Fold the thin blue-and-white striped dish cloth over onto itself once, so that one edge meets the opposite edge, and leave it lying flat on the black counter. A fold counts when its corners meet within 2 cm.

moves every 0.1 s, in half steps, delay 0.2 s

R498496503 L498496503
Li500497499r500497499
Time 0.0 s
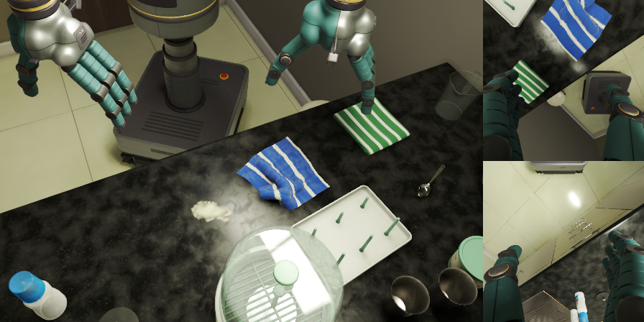C556 R408669406500600500597500477202t500381732i537616735m500616735r463616735e391520499 L552670422499600500402499522202t500620732i537383734m500383734r463383734e525506500

Li500483493r500483493
R499496502 Li500472487r500472487
Li500463478r500463478
Li500474482r500474482
Li500481485r500481485
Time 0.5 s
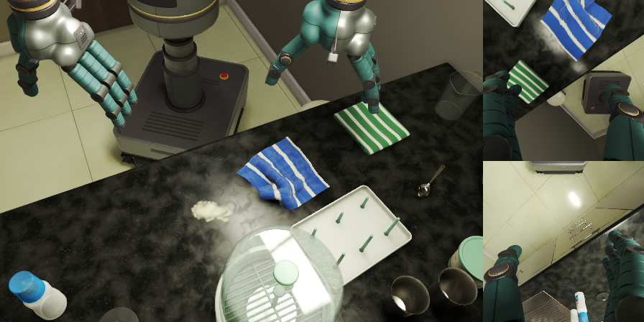C556 R408669406500600500597500477202t500381732i537616735m500616735r463616735e391521499 L552670422499600500402499522202t500620732i537355721m500383734r463355721e525506500

hold
hold
hold
Ri500504499r500504499
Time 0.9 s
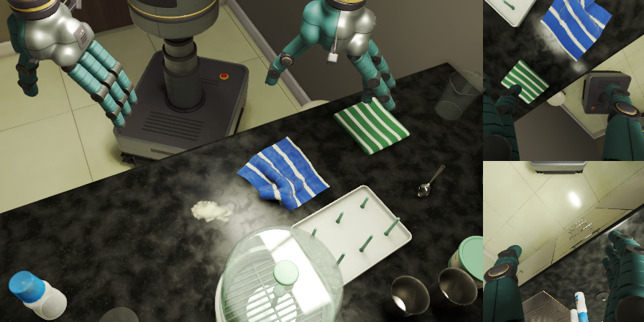C556 R408669406500600500597500477202t500381732i537616735m500616735r463616735e391521498 L552670422499600500402499522202t500619732i537336707m500383734r463336707e525506500

Ri500517493r500517493
Ri500527487r500527487
Ri500536478r500536478
hold
Ri500518487r500518487
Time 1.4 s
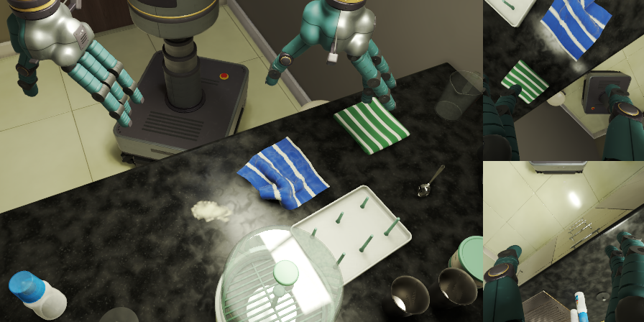C556 R408669406500600500597500478202t500381732i537650718m500616735r463650718e391521499 L552670422499600500402499522202t500619732i537336707m500383734r463336707e525506500

Ri500510492r500510492
Ri500506495r500506495
Rt500501500 Lm500501500
R510498503498498499500t500506500m500494500 L498496496500498500500t500494500m500506500
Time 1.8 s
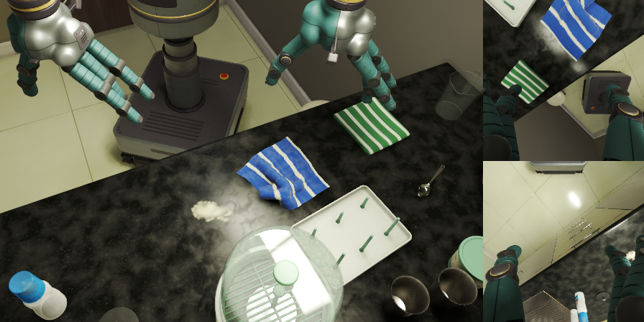C556 R408669406500600500597500477202t500380732i537663707m500616735r463663707e391521499 L552670422499600500402499522202t500619732i537336707m500383734r463336707e525506500

R527500502498494499500t500511500m500489500 L494498487500494500500t500488500m500512500
R555502502497488501500t500511500m500489500 L491500472500490500500t500489500m500512500
R579504500497484501500t500510499m500489499 L488504458500484500500t500491500m500511500
R599506498496482500500t500507499m500489499 L488506446500480500500t500493500m500511500
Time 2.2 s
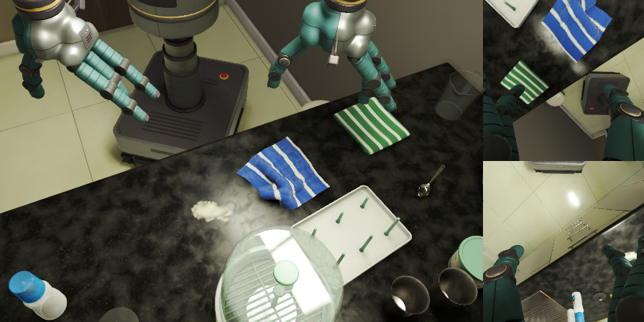C556 R414670406500600499598500482186t500391732i537664707m500605735r463664707e393521498 L552670420499600501402499518186t500609732i537336707m500395735r463336707e525507497

R608508499496480500500t500506500m500489500 L485508442501480498500t500494500m500511500
R609510500494478499500t500507500m500488500 L484508441500480500500t500494499m500511499
R608510501494478499500t500508500m500488500 L483508443500478500500t500493499m500511500
R608510499494478499500t500508500m500488500 L484510444498478499500t500492499m500512500
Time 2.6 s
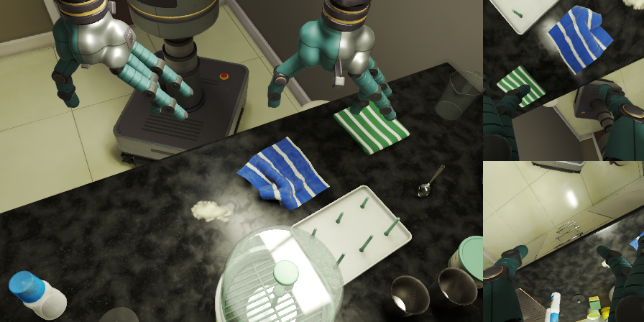C556 R436672405500600497600500496164t500399732i537664707m500591735r463664707e404524497 L549673407499600502400499503164t500601733i537336707m500409735r463336707e521515488

R608512499494478499500t500508500m500488500e562534490 L484512441498480499500t500491500m500513500
R606516498494478499500t500508500m500488500e559538491 L485514442498480499500t500491500m500512500
R608516499493478496500t500509500m500488500e556540491 L487516443498480499500t500491500m500512500
R608518499493478496500t500510500m500488500 L486518445498480499500t500491500m500512500
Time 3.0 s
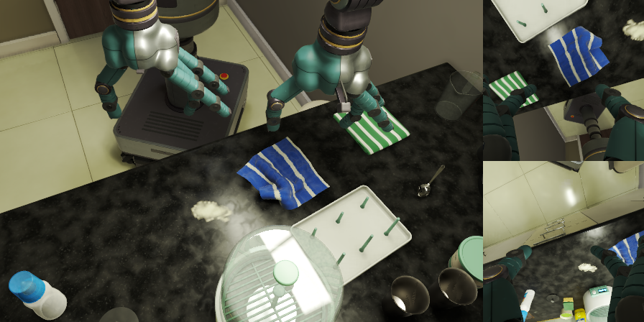C556 R458675404500600494599500512139t500409732i537664707m500576734r463664707e416530496 L546676395498600503401499487139t500591732i537336707m500424734r463336707e517524479

R605520499493478496500t500510500m500488500 L485518447498480499500t500490500m500512500
R605522499494478499500t500510500m500488500 L483520446498478499500t500490500m500512500
R605524499494478499500t500510500m500488500 L483522446498478499500t500489500m500512500
R605526499493478496500t500510500m500488500 L485524447498480499500t500489500m500512500
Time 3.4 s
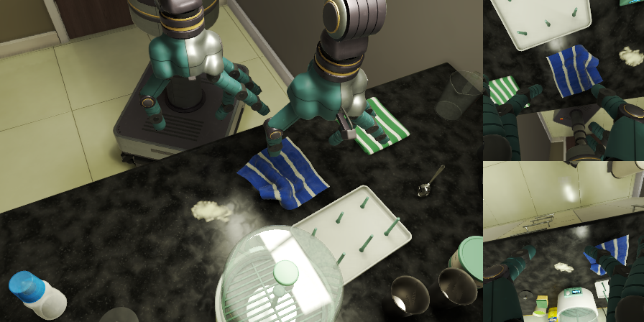C556 R484681403502600491595501530110t500421732i537664707m500559734r463664707e428539495 L543681382498600504405499469110t500579732i537336707m500441734r463336707e513535471

R603526498493478496500t500510500m500488500 L487524448498480499500t500490500m500512500
R600526499493478496500t500510500m500488500 L486524450497480501500t500490500m500512500
R598526500493480496500t500511500m500488500 L486524452497480501500t500488500m500512500
R580522498493484496500t500512500m500488500 L490520462498484499500t500488500m500512500
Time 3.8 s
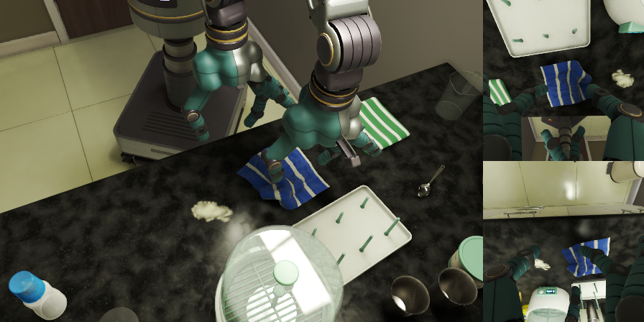C556 R506687402505599489589501545084t500433732i537664707m500544735r463664707e440551494 L540687370497600505411499455084t500567732i537336707m500455735r463336707e511550464

R559514498495488497500t500512500m500495500 L491514472497488501500t500488500m500505500
R532504500495492497500t500512500m500495500 L493504484t500488500m500505500
R510498503t500512500m500496500 Lt500488500m500504500
R498496503498500496500t500513500 L496494502t500488500
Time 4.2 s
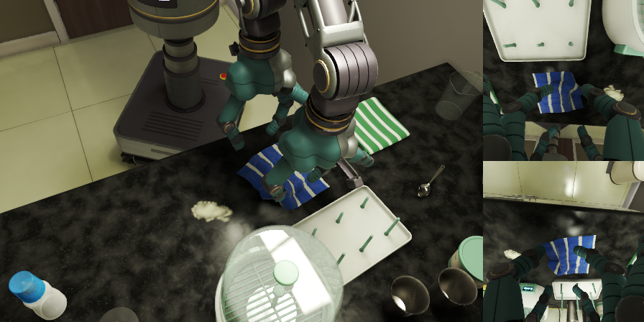C556 R517690401506599487586502552063t500445732i537664707m500536735r463664707e447561494 L539690365496600505414499448063t500555732i537336707m500464735r463336707e510561460

Rt500513499 L498494503498500499500t500488500
Rt500508500 Lt500492500
Rt500506498i500497503m500490497r500497503 Lt500494498i500503503m500510497r500503503
Rt500502500i500501500m500501500r500501500 L500496504t500498500i500499500m500499500r500499500
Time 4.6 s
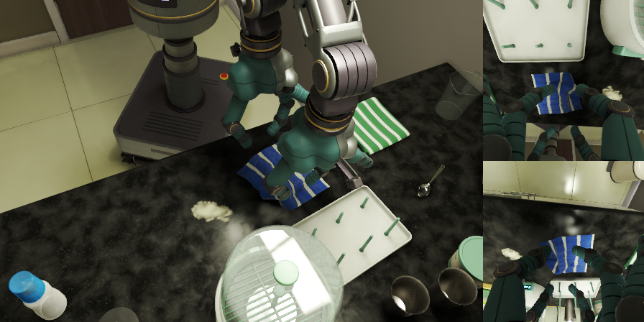C556 R517690401507599486586501552045t500459732i537664707m500533734r463664707e447560494 L539690364496600504414499448045t500541732i537336707m500467734r463336707e510560461

R497494505t500503500i500501500m500498500r500501500 Lt500497500i500499500m500502500r500499500
R494492506t500510498i500496503m500489497r500496503 Lt500490498i500504503m500511497r500504503
R494492506t500502500i500500499m500503501r500500499 Lt500498500i500500499m500497501r500500499
Rt500501500i500502498r500502498 Lt500499500i500498498r500498498
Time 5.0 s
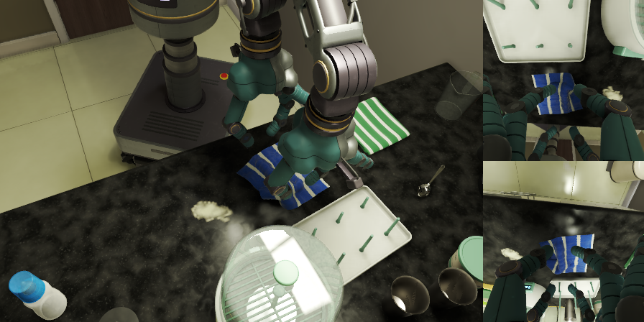C556 R517690401507599486586501551036t500463731i537662708m500527733r463662708e446559494 L539690364496600504414499448036t500537731i537338708m500473733r463338708e510560461

R498494503t500498501 Lt500502501
hold
Lm500501500
R505510499500498500500 L503508506500496500500i500501501r500501501
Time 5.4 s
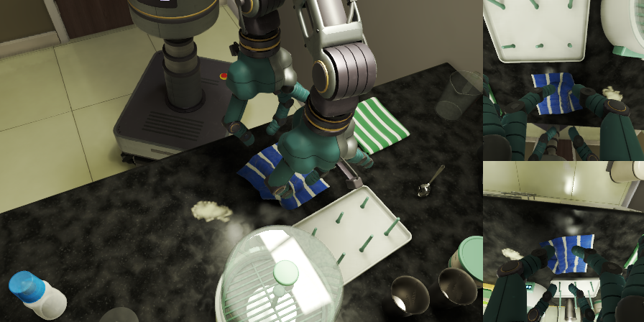C556 R517690401507599486586501552040t500464731i537665706m500533735r463665706e446559495 L539690364496600504414499448040t500536731i537335706m500467735r463335706e510560461

R514532492500492500500 L509530512500492500500i500503503r500503503
R521550489500490500500 L514550515500490500500i500501501m500501500r500501501
R522556487499490502500 L515554514497490501500i500502502r500502502
R516546493497494501500 L510542511497492501500i500503502m500501500r500503502
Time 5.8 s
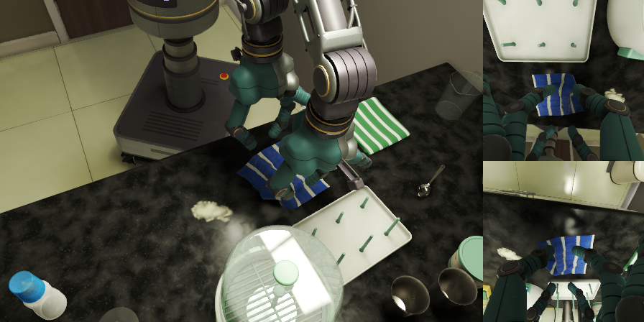C556 R520697399507599487583501556041t500464732i537665706m500533735r463665706e448568493 L541698366496600504417499444039t500536732i537337708m500469734r463337708e511563460

R506532501497496498500 L502520508i500499499r500499499
R499516502 L497504505i500500501r500500501
R496506502 L498498503i500501501m500501500r500501501
R498504503 L500502504i500504503r500504503
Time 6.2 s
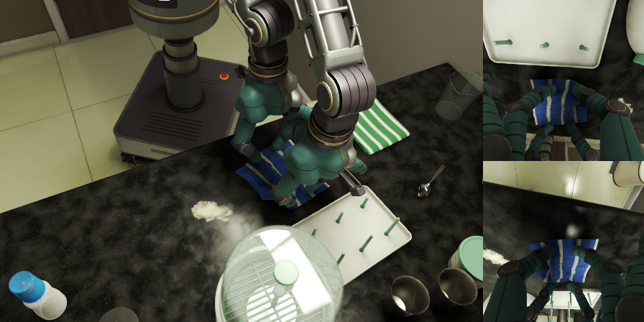C556 R522704398508599487581501558041t500464732i537665706m500533735r463665706e450577493 L542703367495600503419498442038t500536732i537337708m500470734r463337708e512565460

R498504503 L501504503i500501501r500501501
R498504503 L499504502t500498500m500499500
R498502503 L499502502i500489490r500489490
R497502505 L498502503i500494494r500494494
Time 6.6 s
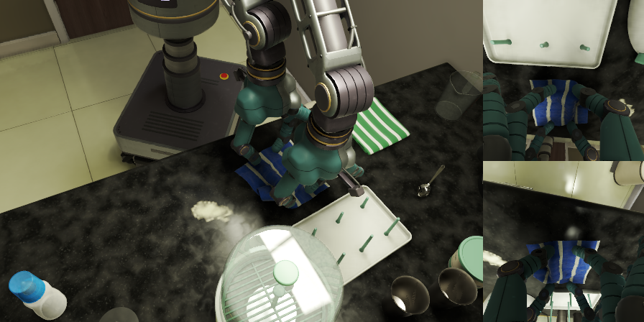C556 R522705398508599486581501558040t500464732i537665706m500533734r463665706e450578493 L542705367496600503419498442037t500536732i537342712m500470734r463342712e512566460

L498502503i500496496m500499500r500496496
L498504503i500495495r500495495
R497504505 L498502503
L498500503
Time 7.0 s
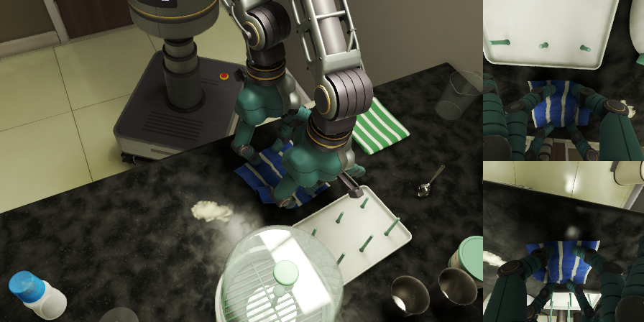C556 R522706398508599486581501558040t500464732i537665706m500533734r463665706e450578493 L542706367496600503419498442037t500534731i537340710m500469734r463340710e513568459

Rt500500501 L498498503
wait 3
Rm500501500 Lt500500501
R497504505 L498500503
hold
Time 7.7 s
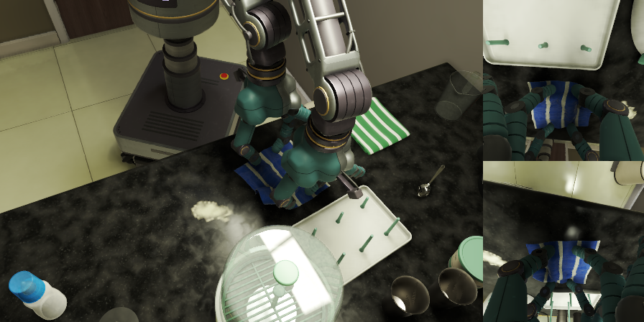C556 R522705398508599486581502558040t500465732i537665706m500533734r463665706e451578493 L542706367496600503419498442037t500534732i537339710m500469734r463339710e512568459

Rm500501501 Lm500499501
hold
Lt500501500
hold
Rt500499500 L498502503501500498500
R497502505499500502500t500501500m500500501 Lt500499500i500496497m500500501r500496497
Rt500505500m500495500 Lt500495500m500505500
hold
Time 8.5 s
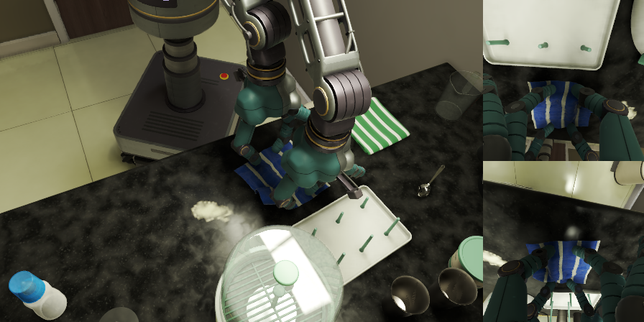C556 R522705398508599486581502558040t500465732i537665706m500533735r463665706e451578493 L542706367497600503419499442037t500534732i537339709m500469735r463339709e512568459

R497504505t500505500m500495500 Lt500495500m500505500
Rt500505500m500495500 Lt500495500m500505500
R495504504t500505500m500495500 Lm500505500
Rt500506500m500495500 Lt500496500m500505500
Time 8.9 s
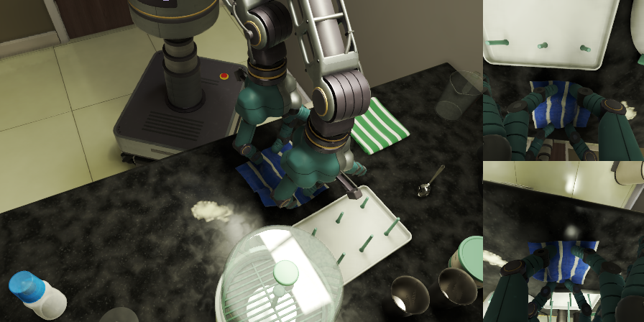C556 R522705398508599486581502558031t500470732i537665706m500529735r463665706e451578493 L542706367496600503419499442025t500528732i537336707m500475734r463336707e512568459

Rt500506500m500495500 Lt500496500m500504500
Rt500506500m500495500 Lt500496500m500504500
R499504506t500506500m500495500 Lt500496500m500504500
Rt500506499m500495500 Lt500496500m500504500
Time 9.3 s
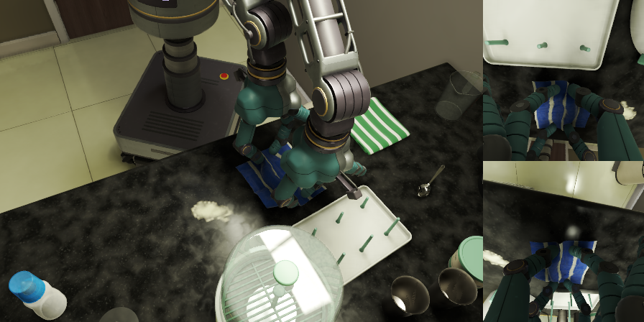C556 R521705397507599485581503558019t500475732i537665706m500523735r463665706e451578493 L542706367496600503419499442013t500523731i537336707m500481734r463336707e512568459

Rt500506499m500495500 Lm500504501
Rt500506499m500495500 Lt500497501m500504501
Rt500505500m500495500 L500502504t500497501m500504500
Rt500505500m500495500 Lt500496501m500505500
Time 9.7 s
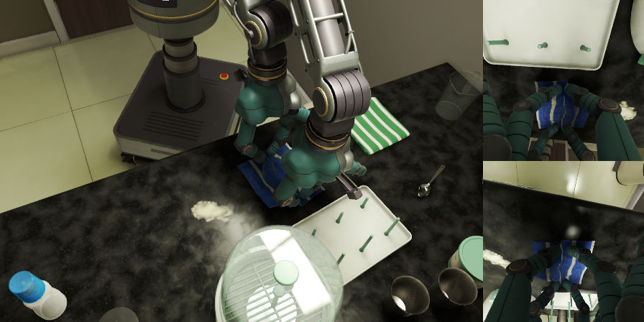C556 R522705398507599485581503558008t500481732i537665706m500517734r463665706e451578493 L542706367496600503419499442004t500519731i537336707m500487735r463336707e512568459

Rt500505500m500495500 Lt500496500m500505500
R499504506t500505500m500495500 L500502504t500496500m500505500
Rt500505500m500495500 Lt500501500m500506500
Rt500506500m500494500 Lt500497499i500501501m500505498r500501501
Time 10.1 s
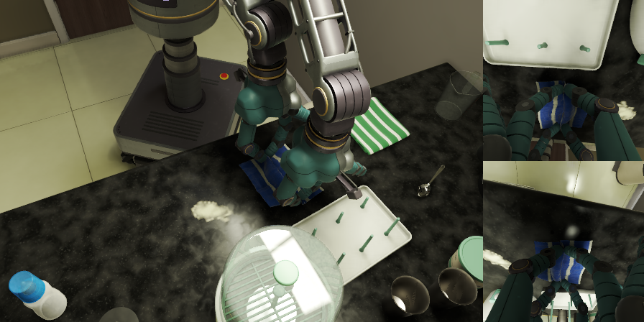C556 R521705397507599485581503558000t500484732i537665706m500513735r463665706e451578493 L542706367496600503419499442000t500516732i537336707m500489735r463336707e512568459

Rt500507499m500493499 L500502504t500493497i500507506m500510495r500507506
R500504507t500506498i500498502m500493497r500498502 Lt500489496i500510508m500513493r500510508
Rt500510496i500492507m500488495r500492507 Li500510508r500510508
Rt500513495i500490508m500484493r500490508 L500502504i500510508m500514494r500510508
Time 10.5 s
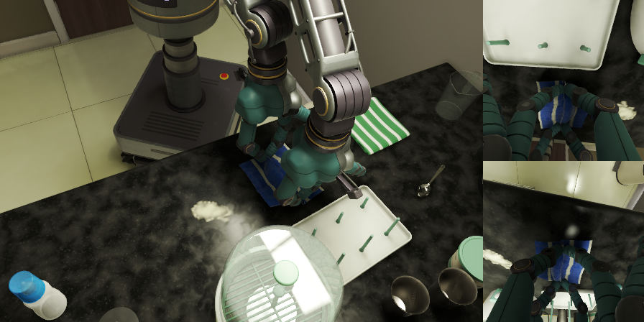C556 R521705397507599485581503558000t500485734i537663707m500512736r463663707e451578493 L542706367496600503419499442000t500516732i537344713m500490735r463344713e512568459

Rt500512495i500490508r500490508 Li500510507r500510507
Ri500490508r500490508 Li500511507r500511507
Ri500490507r500490507 Li500511507r500511507
Ri500489507r500489507 Li500511506r500511506
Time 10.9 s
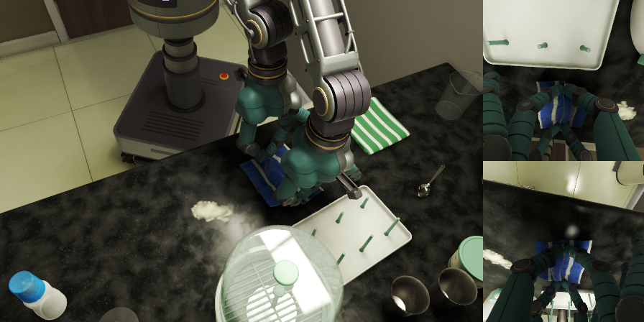C556 R521705397507599485581503558000t500485733i537652716m500512736r463652716e451578493 L542706367496600503419499442000t500516732i537355721m500490735r463355721e512568459

Ri500489507r500489507 Li500511506r500511506
R499498509i500489506r500489506 L501494505i500511506r500511506
R498488511i500489506r500489506 L500484507i500510505r500510505
R502472513i500489506r500489506 L502468508
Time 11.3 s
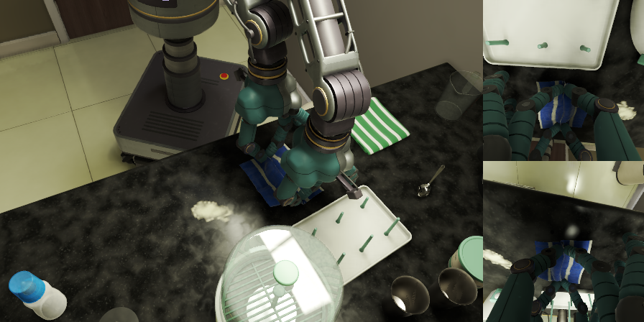C556 R522705398507599485581503558000t500485733i537636726m500512736r463636726e451578493 L542706367496600503419499442000t500516732i537370730m500490735r463370730e512568459

R506452510i500490505r500490505 L504450509i500504502
R511438513m500485494 L512438512
R514438520t500509496m500488495 L519436516r500501500
R521442524t500508497i500504498m500490496r500504498 L524440519
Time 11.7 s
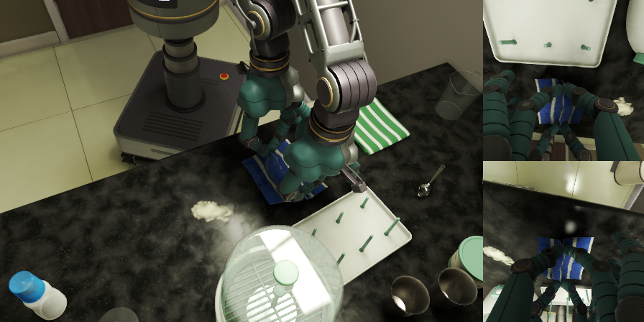C556 R523698399507599485581503558000t500485733i537626731m500512736r463626731e451571494 L544698368497600503419499442000t500516732i537375732m500490735r463375732e512561461

R526446527502500501500i500508496r500508496 L529446522
R527452525i500508496r500508496 L529452522
R522462522i500506497r500506497 L527462521
R513476517t500509496i500501500m500488495r500501500 L517474515
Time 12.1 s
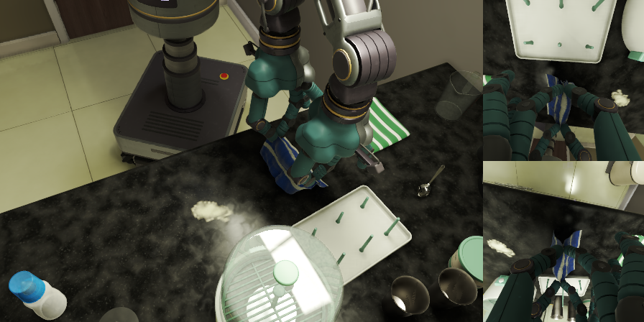C556 R528687404507599486581502558000t500485733i537632728m500512736r463632728e453564497 L550688372497600503419499442000t500516732i537375732m500490735r463376732e515552464

R506488510t500508497i500501499m500490496r500501499 L507488509503500499500
R498496503i500501499r500501499
Ri500503499r500503499 L496498502
Ri500503499r500503499
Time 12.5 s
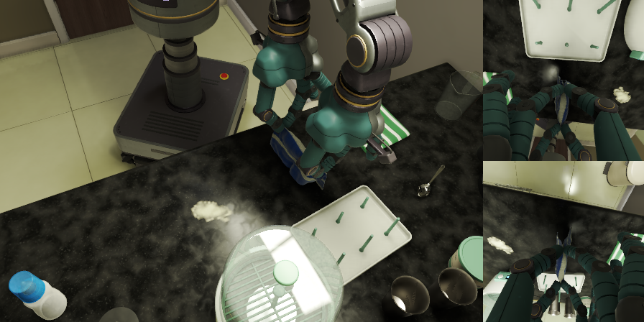C556 R530685405507599486581502558000t500485733i537635727m500512736r463635727e454562498 L552685373497600504419500442000t500516732i537375732m500490735r463376732e516551465

Ri500502499r500502499
hold
R497496505 L497492505
L495490504
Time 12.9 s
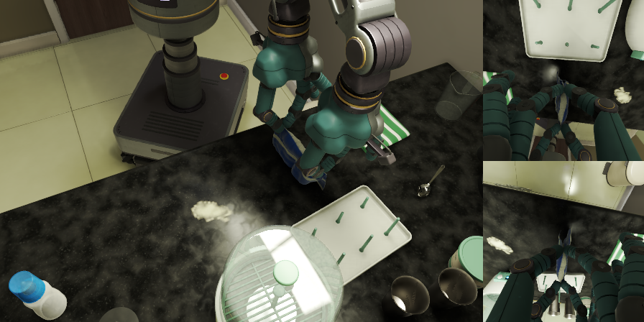C556 R531684406507599486581502558000t500485733i537637726m500512736r463637726e454563498 L552685373497600504419500442000t500516732i537375732m500490735r463376732e516551465

L495490504
R498494503
hold
hold
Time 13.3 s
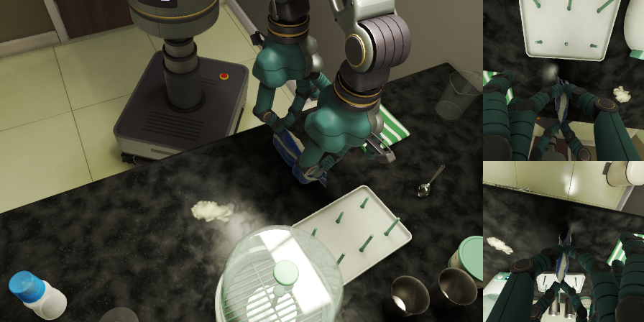C556 R530684406507599486581502558000t500485733i537637726m500512736r463637726e454562498 L551684374497600504419500442000t500516732i537375732m500490735r463376732e515550465

hold
hold
hold
hold
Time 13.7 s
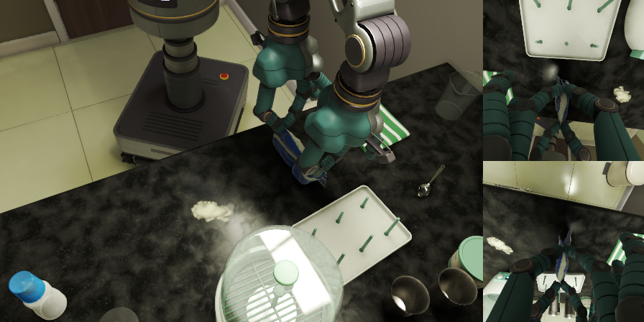C556 R531684406507599486581502558000t500485733i537637726m500512736r463637726e454562498 L551684374497600504419500442000t500516732i537375732m500490735r463376732e515550465

hold
hold
hold
hold
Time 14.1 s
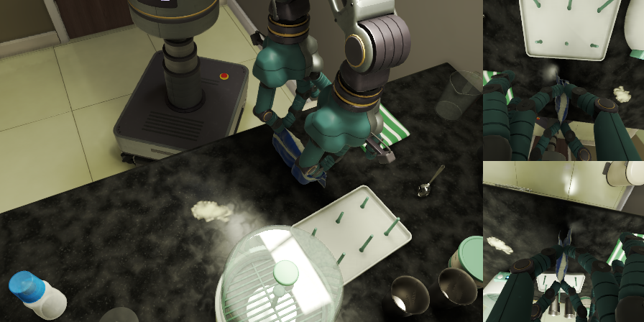C556 R530684406507599486581502558000t500485733i537637726m500512736r463637726e454562498 L551684374497600504419500442000t500516732i537375732m500490735r463376732e515550465

hold
R496496502
R490498497 L492500498
R483500490 L485506491
R470508480 L472514481
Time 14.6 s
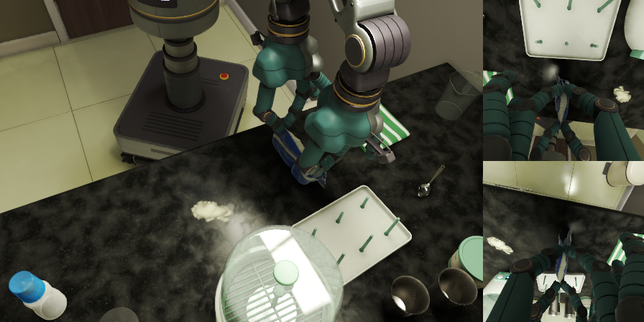C556 R530685405507599486581502558000t500485733i537637726m500512736r463637726e454563498 L551685373497600504419500442000t500516732i537375732m500490735r463376732e515550465

R461518475 L461518475
R455524471 L454524473
R452526471 L452528471
R452528471 L453530470
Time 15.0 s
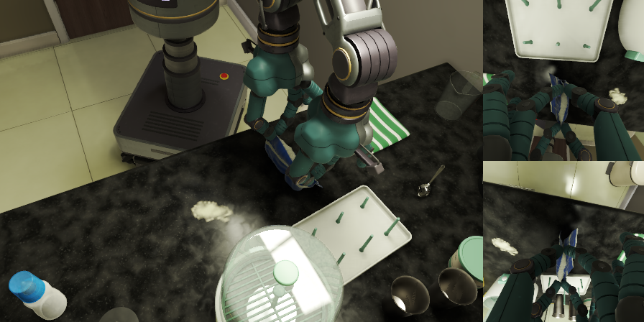C556 R523689400507599486581502558000t500485733i537637726m500512736r463637726e450566495 L544689368497600505419500442000t500516732i537375732m500490735r463376732e512557462

R452534471 L453532470
R456538472 L456538472
R461542475 L460542477
R469540482 L468542483
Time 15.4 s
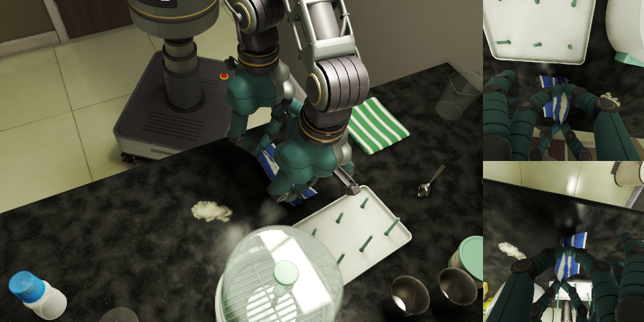C556 R513697392507599487581502558000t500485733i537637726m500512736r463637726e445572491 L534698361497600505419501442000t500516732i537375732m500490735r463376732e508569458

R476534490 L478534489
R488516497t500509496i500497502m500488495r500497502 L488518497
Rt500508497m500490496
Ri500499501r500499501
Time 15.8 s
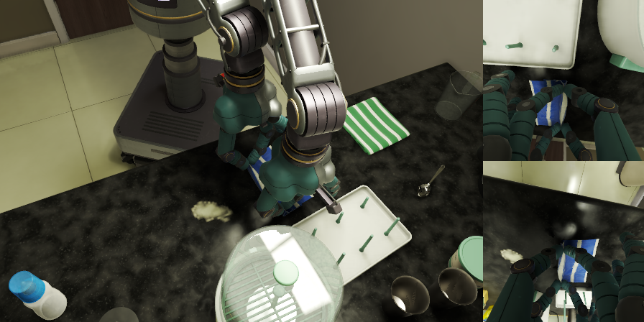C556 R509704390507599487581502558000t500485733i537637726m500512736r463637726e443578489 L530705358497600505419501442000t500516732i537375732m500490735r463376732e506578456

R498494503i500501499r500501499
Ri500502499r500502499
Ri500502499r500502499
L498496503
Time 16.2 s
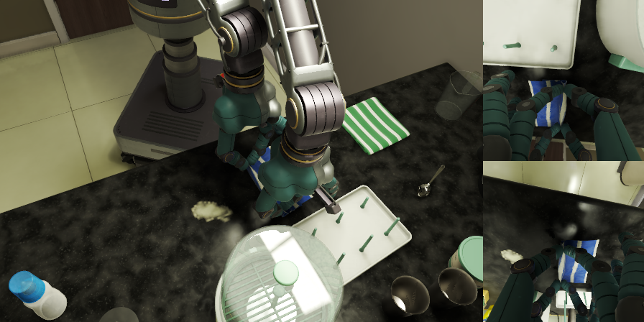C556 R509704390507599486581502558000t500485733i537636726m500512736r463636726e444578489 L530705358497600504419500442000t500516732i537375732m500490735r463376732e506577456

R497494505
R499484506 L500486504
R500468507 L503470506
R506450510 L506450510
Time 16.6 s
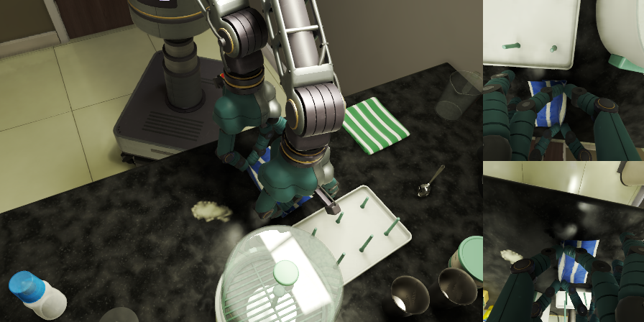C556 R509703390507599486581502558000t500485733i537638726m500512736r463638726e443577489 L530704358497600504419500442000t500516732i537375732m500490735r463376732e506577457

R509440512 L509436512
R514434515 L514432515
R517438519 L519436518
R522446522 L523446523
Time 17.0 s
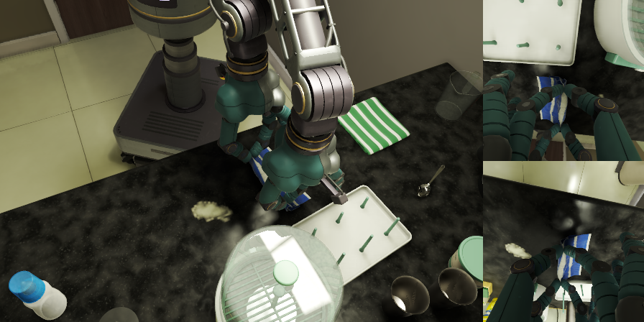C556 R511693391507599486581502558000t500485733i537638726m500512736r463638726e444569490 L532694359497600503419499442000t500516732i537375732m500490735r463376732e507566458

R530456525 L529456526
R536468530 L536468530
R538482534 L542478532
R541490536 L544490535
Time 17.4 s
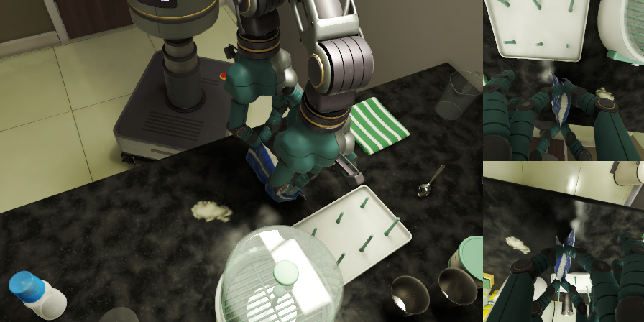C556 R518684396507599486581502558000t500485733i537638726m500512736r463638726e446563493 L538685364497600503419499442000t500516732i537375732m500490735r463376732e509557461

R545498538 L546496536
R547504539t500509496i500497501m500488495r500497501 L547504539
R547512539i500494503m500487495r500494503 L547508539
R545518538t500510496i500493504m500486494r500493504 L547516539
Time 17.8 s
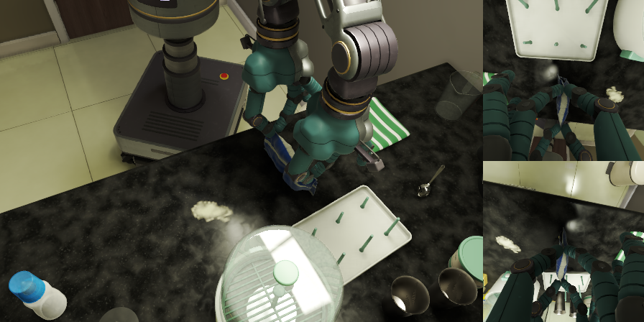C556 R527684403507599486582503558000t500485733i537637726m500512736r463637726e452563497 L548685371496600504419499442000t500516732i537375732m500490735r463376732e514552464

R545522538t500511496i500492504m500485494r500492504 L546520536
R543524537t500512495i500493503m500483493r500493503 L546524536
R541532536 L543532537
R538538534i500497501r500497501 L538538534
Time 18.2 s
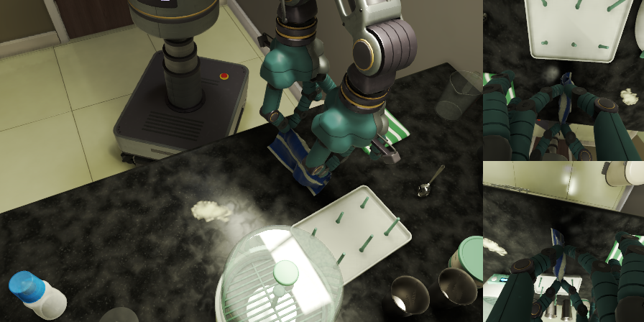C556 R537689410507599486582503558000t500485733i537627731m500512736r463627731e458567500 L558690378496600504419499442000t500516732i537375732m500490735r463376732e520551466

R534542529 L534542529
R527544525 L528542523
R520544521t500511496m500485494 L521542519
R512532514t500511495m500484493 L512532514
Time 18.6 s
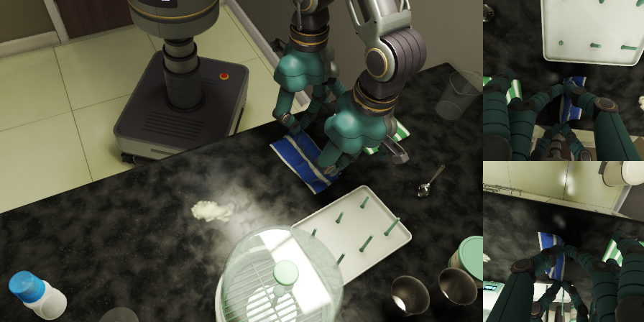C556 R545698415506599486582503558000t500485733i537625732m500512736r463625732e464575502 L566699383496600504419499442000t500516732i537375732m500490735r463376732e524554466

R505512508t500509496m500488495
Rt500508497i500502499m500489496r500502499 L500498504
Ri500504498m500490496r500504498
Ri500508497r500508497
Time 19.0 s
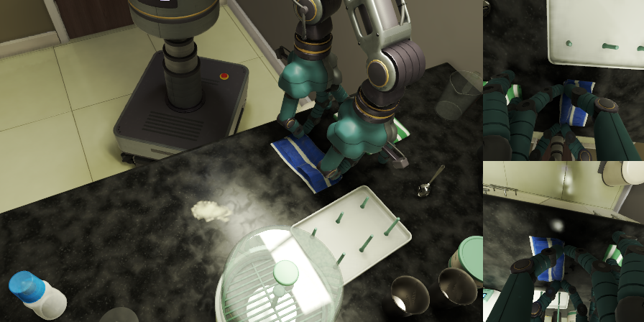C556 R547703417507599486581503558000t500485733i537625731m500512736r463625731e465578503 L568704385497600504419500442000t500516732i537375732m500490735r463376732e525557466

Ri500509496r500509496
Ri500507496r500507496
R496498502i500504497r500504497 L498496503
Ri500503498r500503498 L498496503
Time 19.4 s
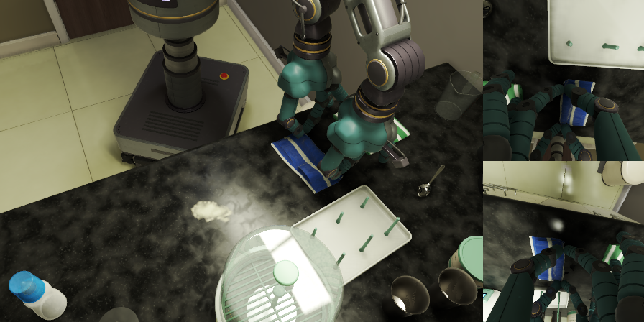C556 R547703417507599486581502558000t500485733i537634727m500512736r463634727e465578503 L568704385497600504419500442000t500516732i537375732m500490735r463376732e525557466

hold
L499496502
Ri500501500r500501500
Rt500507497i500501500r500501500 Lt500491497m500514494
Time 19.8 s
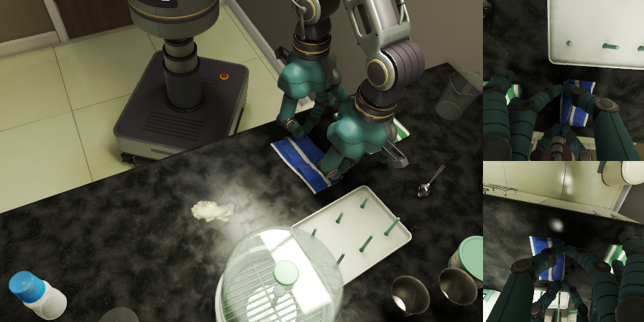C556 R547703416507599486581502558000t500485733i537637726m500512736r463637726e465578503 L568704385497600504419500442000t500516732i537375732m500490735r463376732e525557466

R500496507t500501498i500507496m500498497r500507496 L500498504t500498498i500490495m500505496r500490495
R503498511t500489499i500518488m500511499r500518488 L503498506t500510500i500478488m500490499r500486493
R506498513t500481499i500521485m500519499r500521485 L507498509t500518500i500464476m500479500r500463477
R508496514t500481500i500518486m500519500r500518486 L511494509t500519500m500478501r500472482
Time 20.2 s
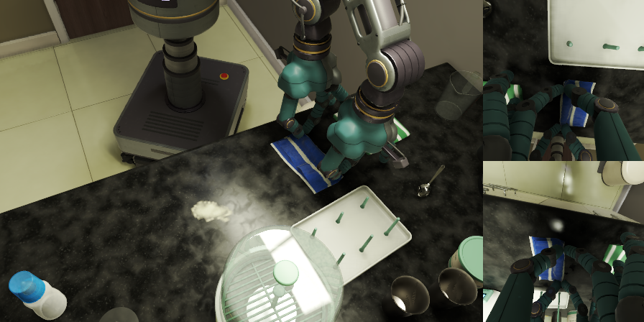C556 R548704417507599486581502558008t500480732i537650718m500517734r463650718e466578503 L569705385497600504419500442006t500520731i537360724m500486733r463364726e526557466

R510492515i500511491r500511491 L514492511t500512500i500482486r500479484
R508488518 L517486507m500495500
R498474522 L515472498
R490456524t500498500m500502500 L514456488t500503500m500497500
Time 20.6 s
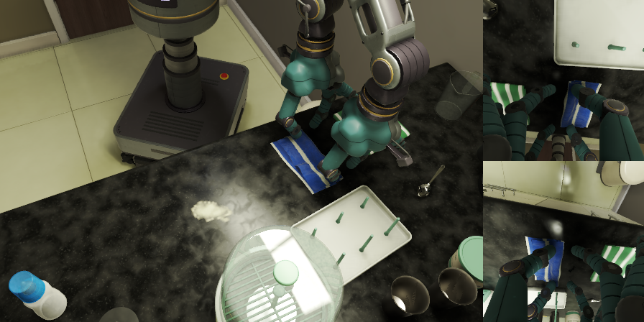C556 R550703419507599486581502558039t500465732i537664706m500532734r463664706e467577504 L572704387497600504419500442039t500535732i537336706m500467735r463337708e527557467

R481432521t500492500m500507500 L510436483t500508500m500492500
R474420520t500487500m500512500 L504422477t500513500m500487500
R470414512t500483500m500516500 L497414473t500517500m500484500
R468418507t500482499m500518500 L492418474t500518500m500482500e514504504
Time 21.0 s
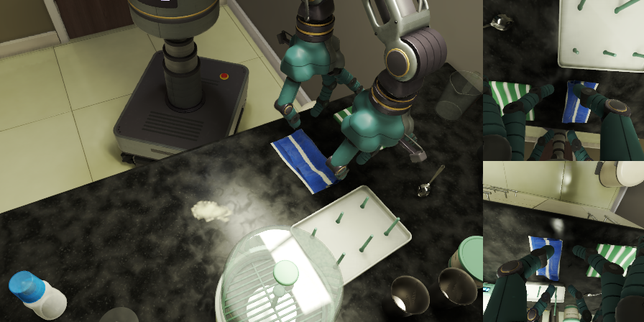C556 R546690424508599485581502558057t500456732i537665706m500542735r463665706e463561506 L574691382497600504419499442059t500544732i537335706m500458735r463336706e528555468

R471432502t500486499m500513500 L490434478t500514500e522508506
R479450499m500508500 L493450484e523514504
R487472499t500496500 L495472492t500504500
hold
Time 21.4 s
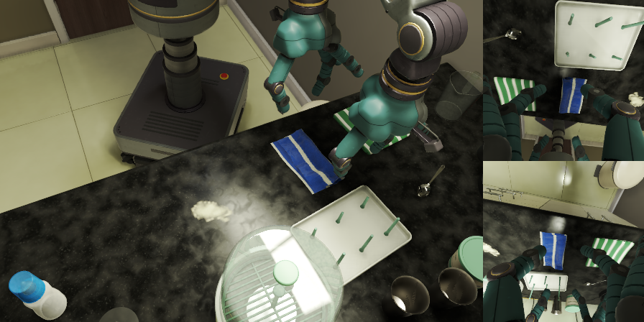C556 R542678424508599485581502558087t500441732i537665706m500556735r463665706e458548506 L573679377497600504419500442088t500559732i537335706m500443735r463336706e530552469

R498496503
hold
hold
hold
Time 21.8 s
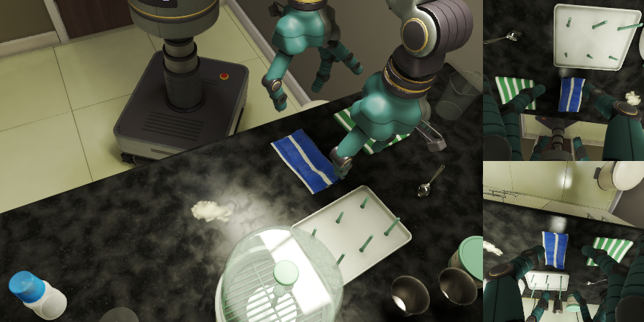C556 R541678424507599486581502558090t500440732i537665706m500558735r463665706e458548506 L573678377497600504419500442090t500560732i537335706m500443735r463336706e530552469

R498494503
L497494505
hold
hold
hold
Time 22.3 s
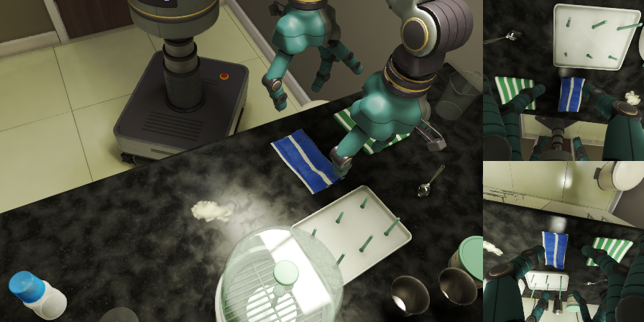C556 R541677424507599486581502558090t500440732i537665706m500558735r463665706e458548506 L573678377497600504419500442090t500560732i537335706m500443735r463336706e530551470

hold
hold
hold
hold
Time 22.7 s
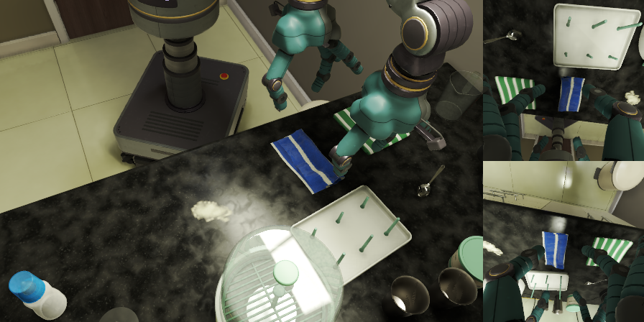C556 R541677424507599486581502558090t500440732i537665706m500558735r463665706e458548506 L573678377497600504419500442090t500560732i537335706m500443735r463336706e530551470

hold
hold
hold
hold
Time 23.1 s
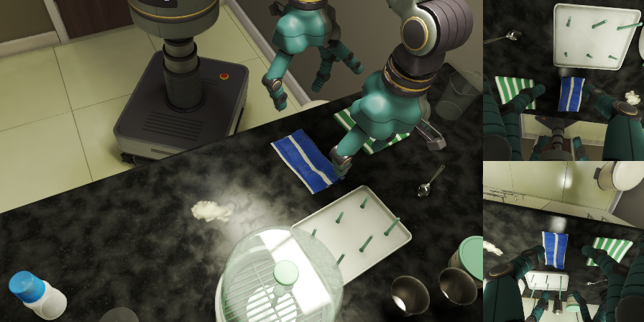C556 R541677424507599486581502558090t500440732i537665706m500558735r463665706e458548506 L573678377497600504419500442090t500560732i537335706m500443735r463336706e530551470

done
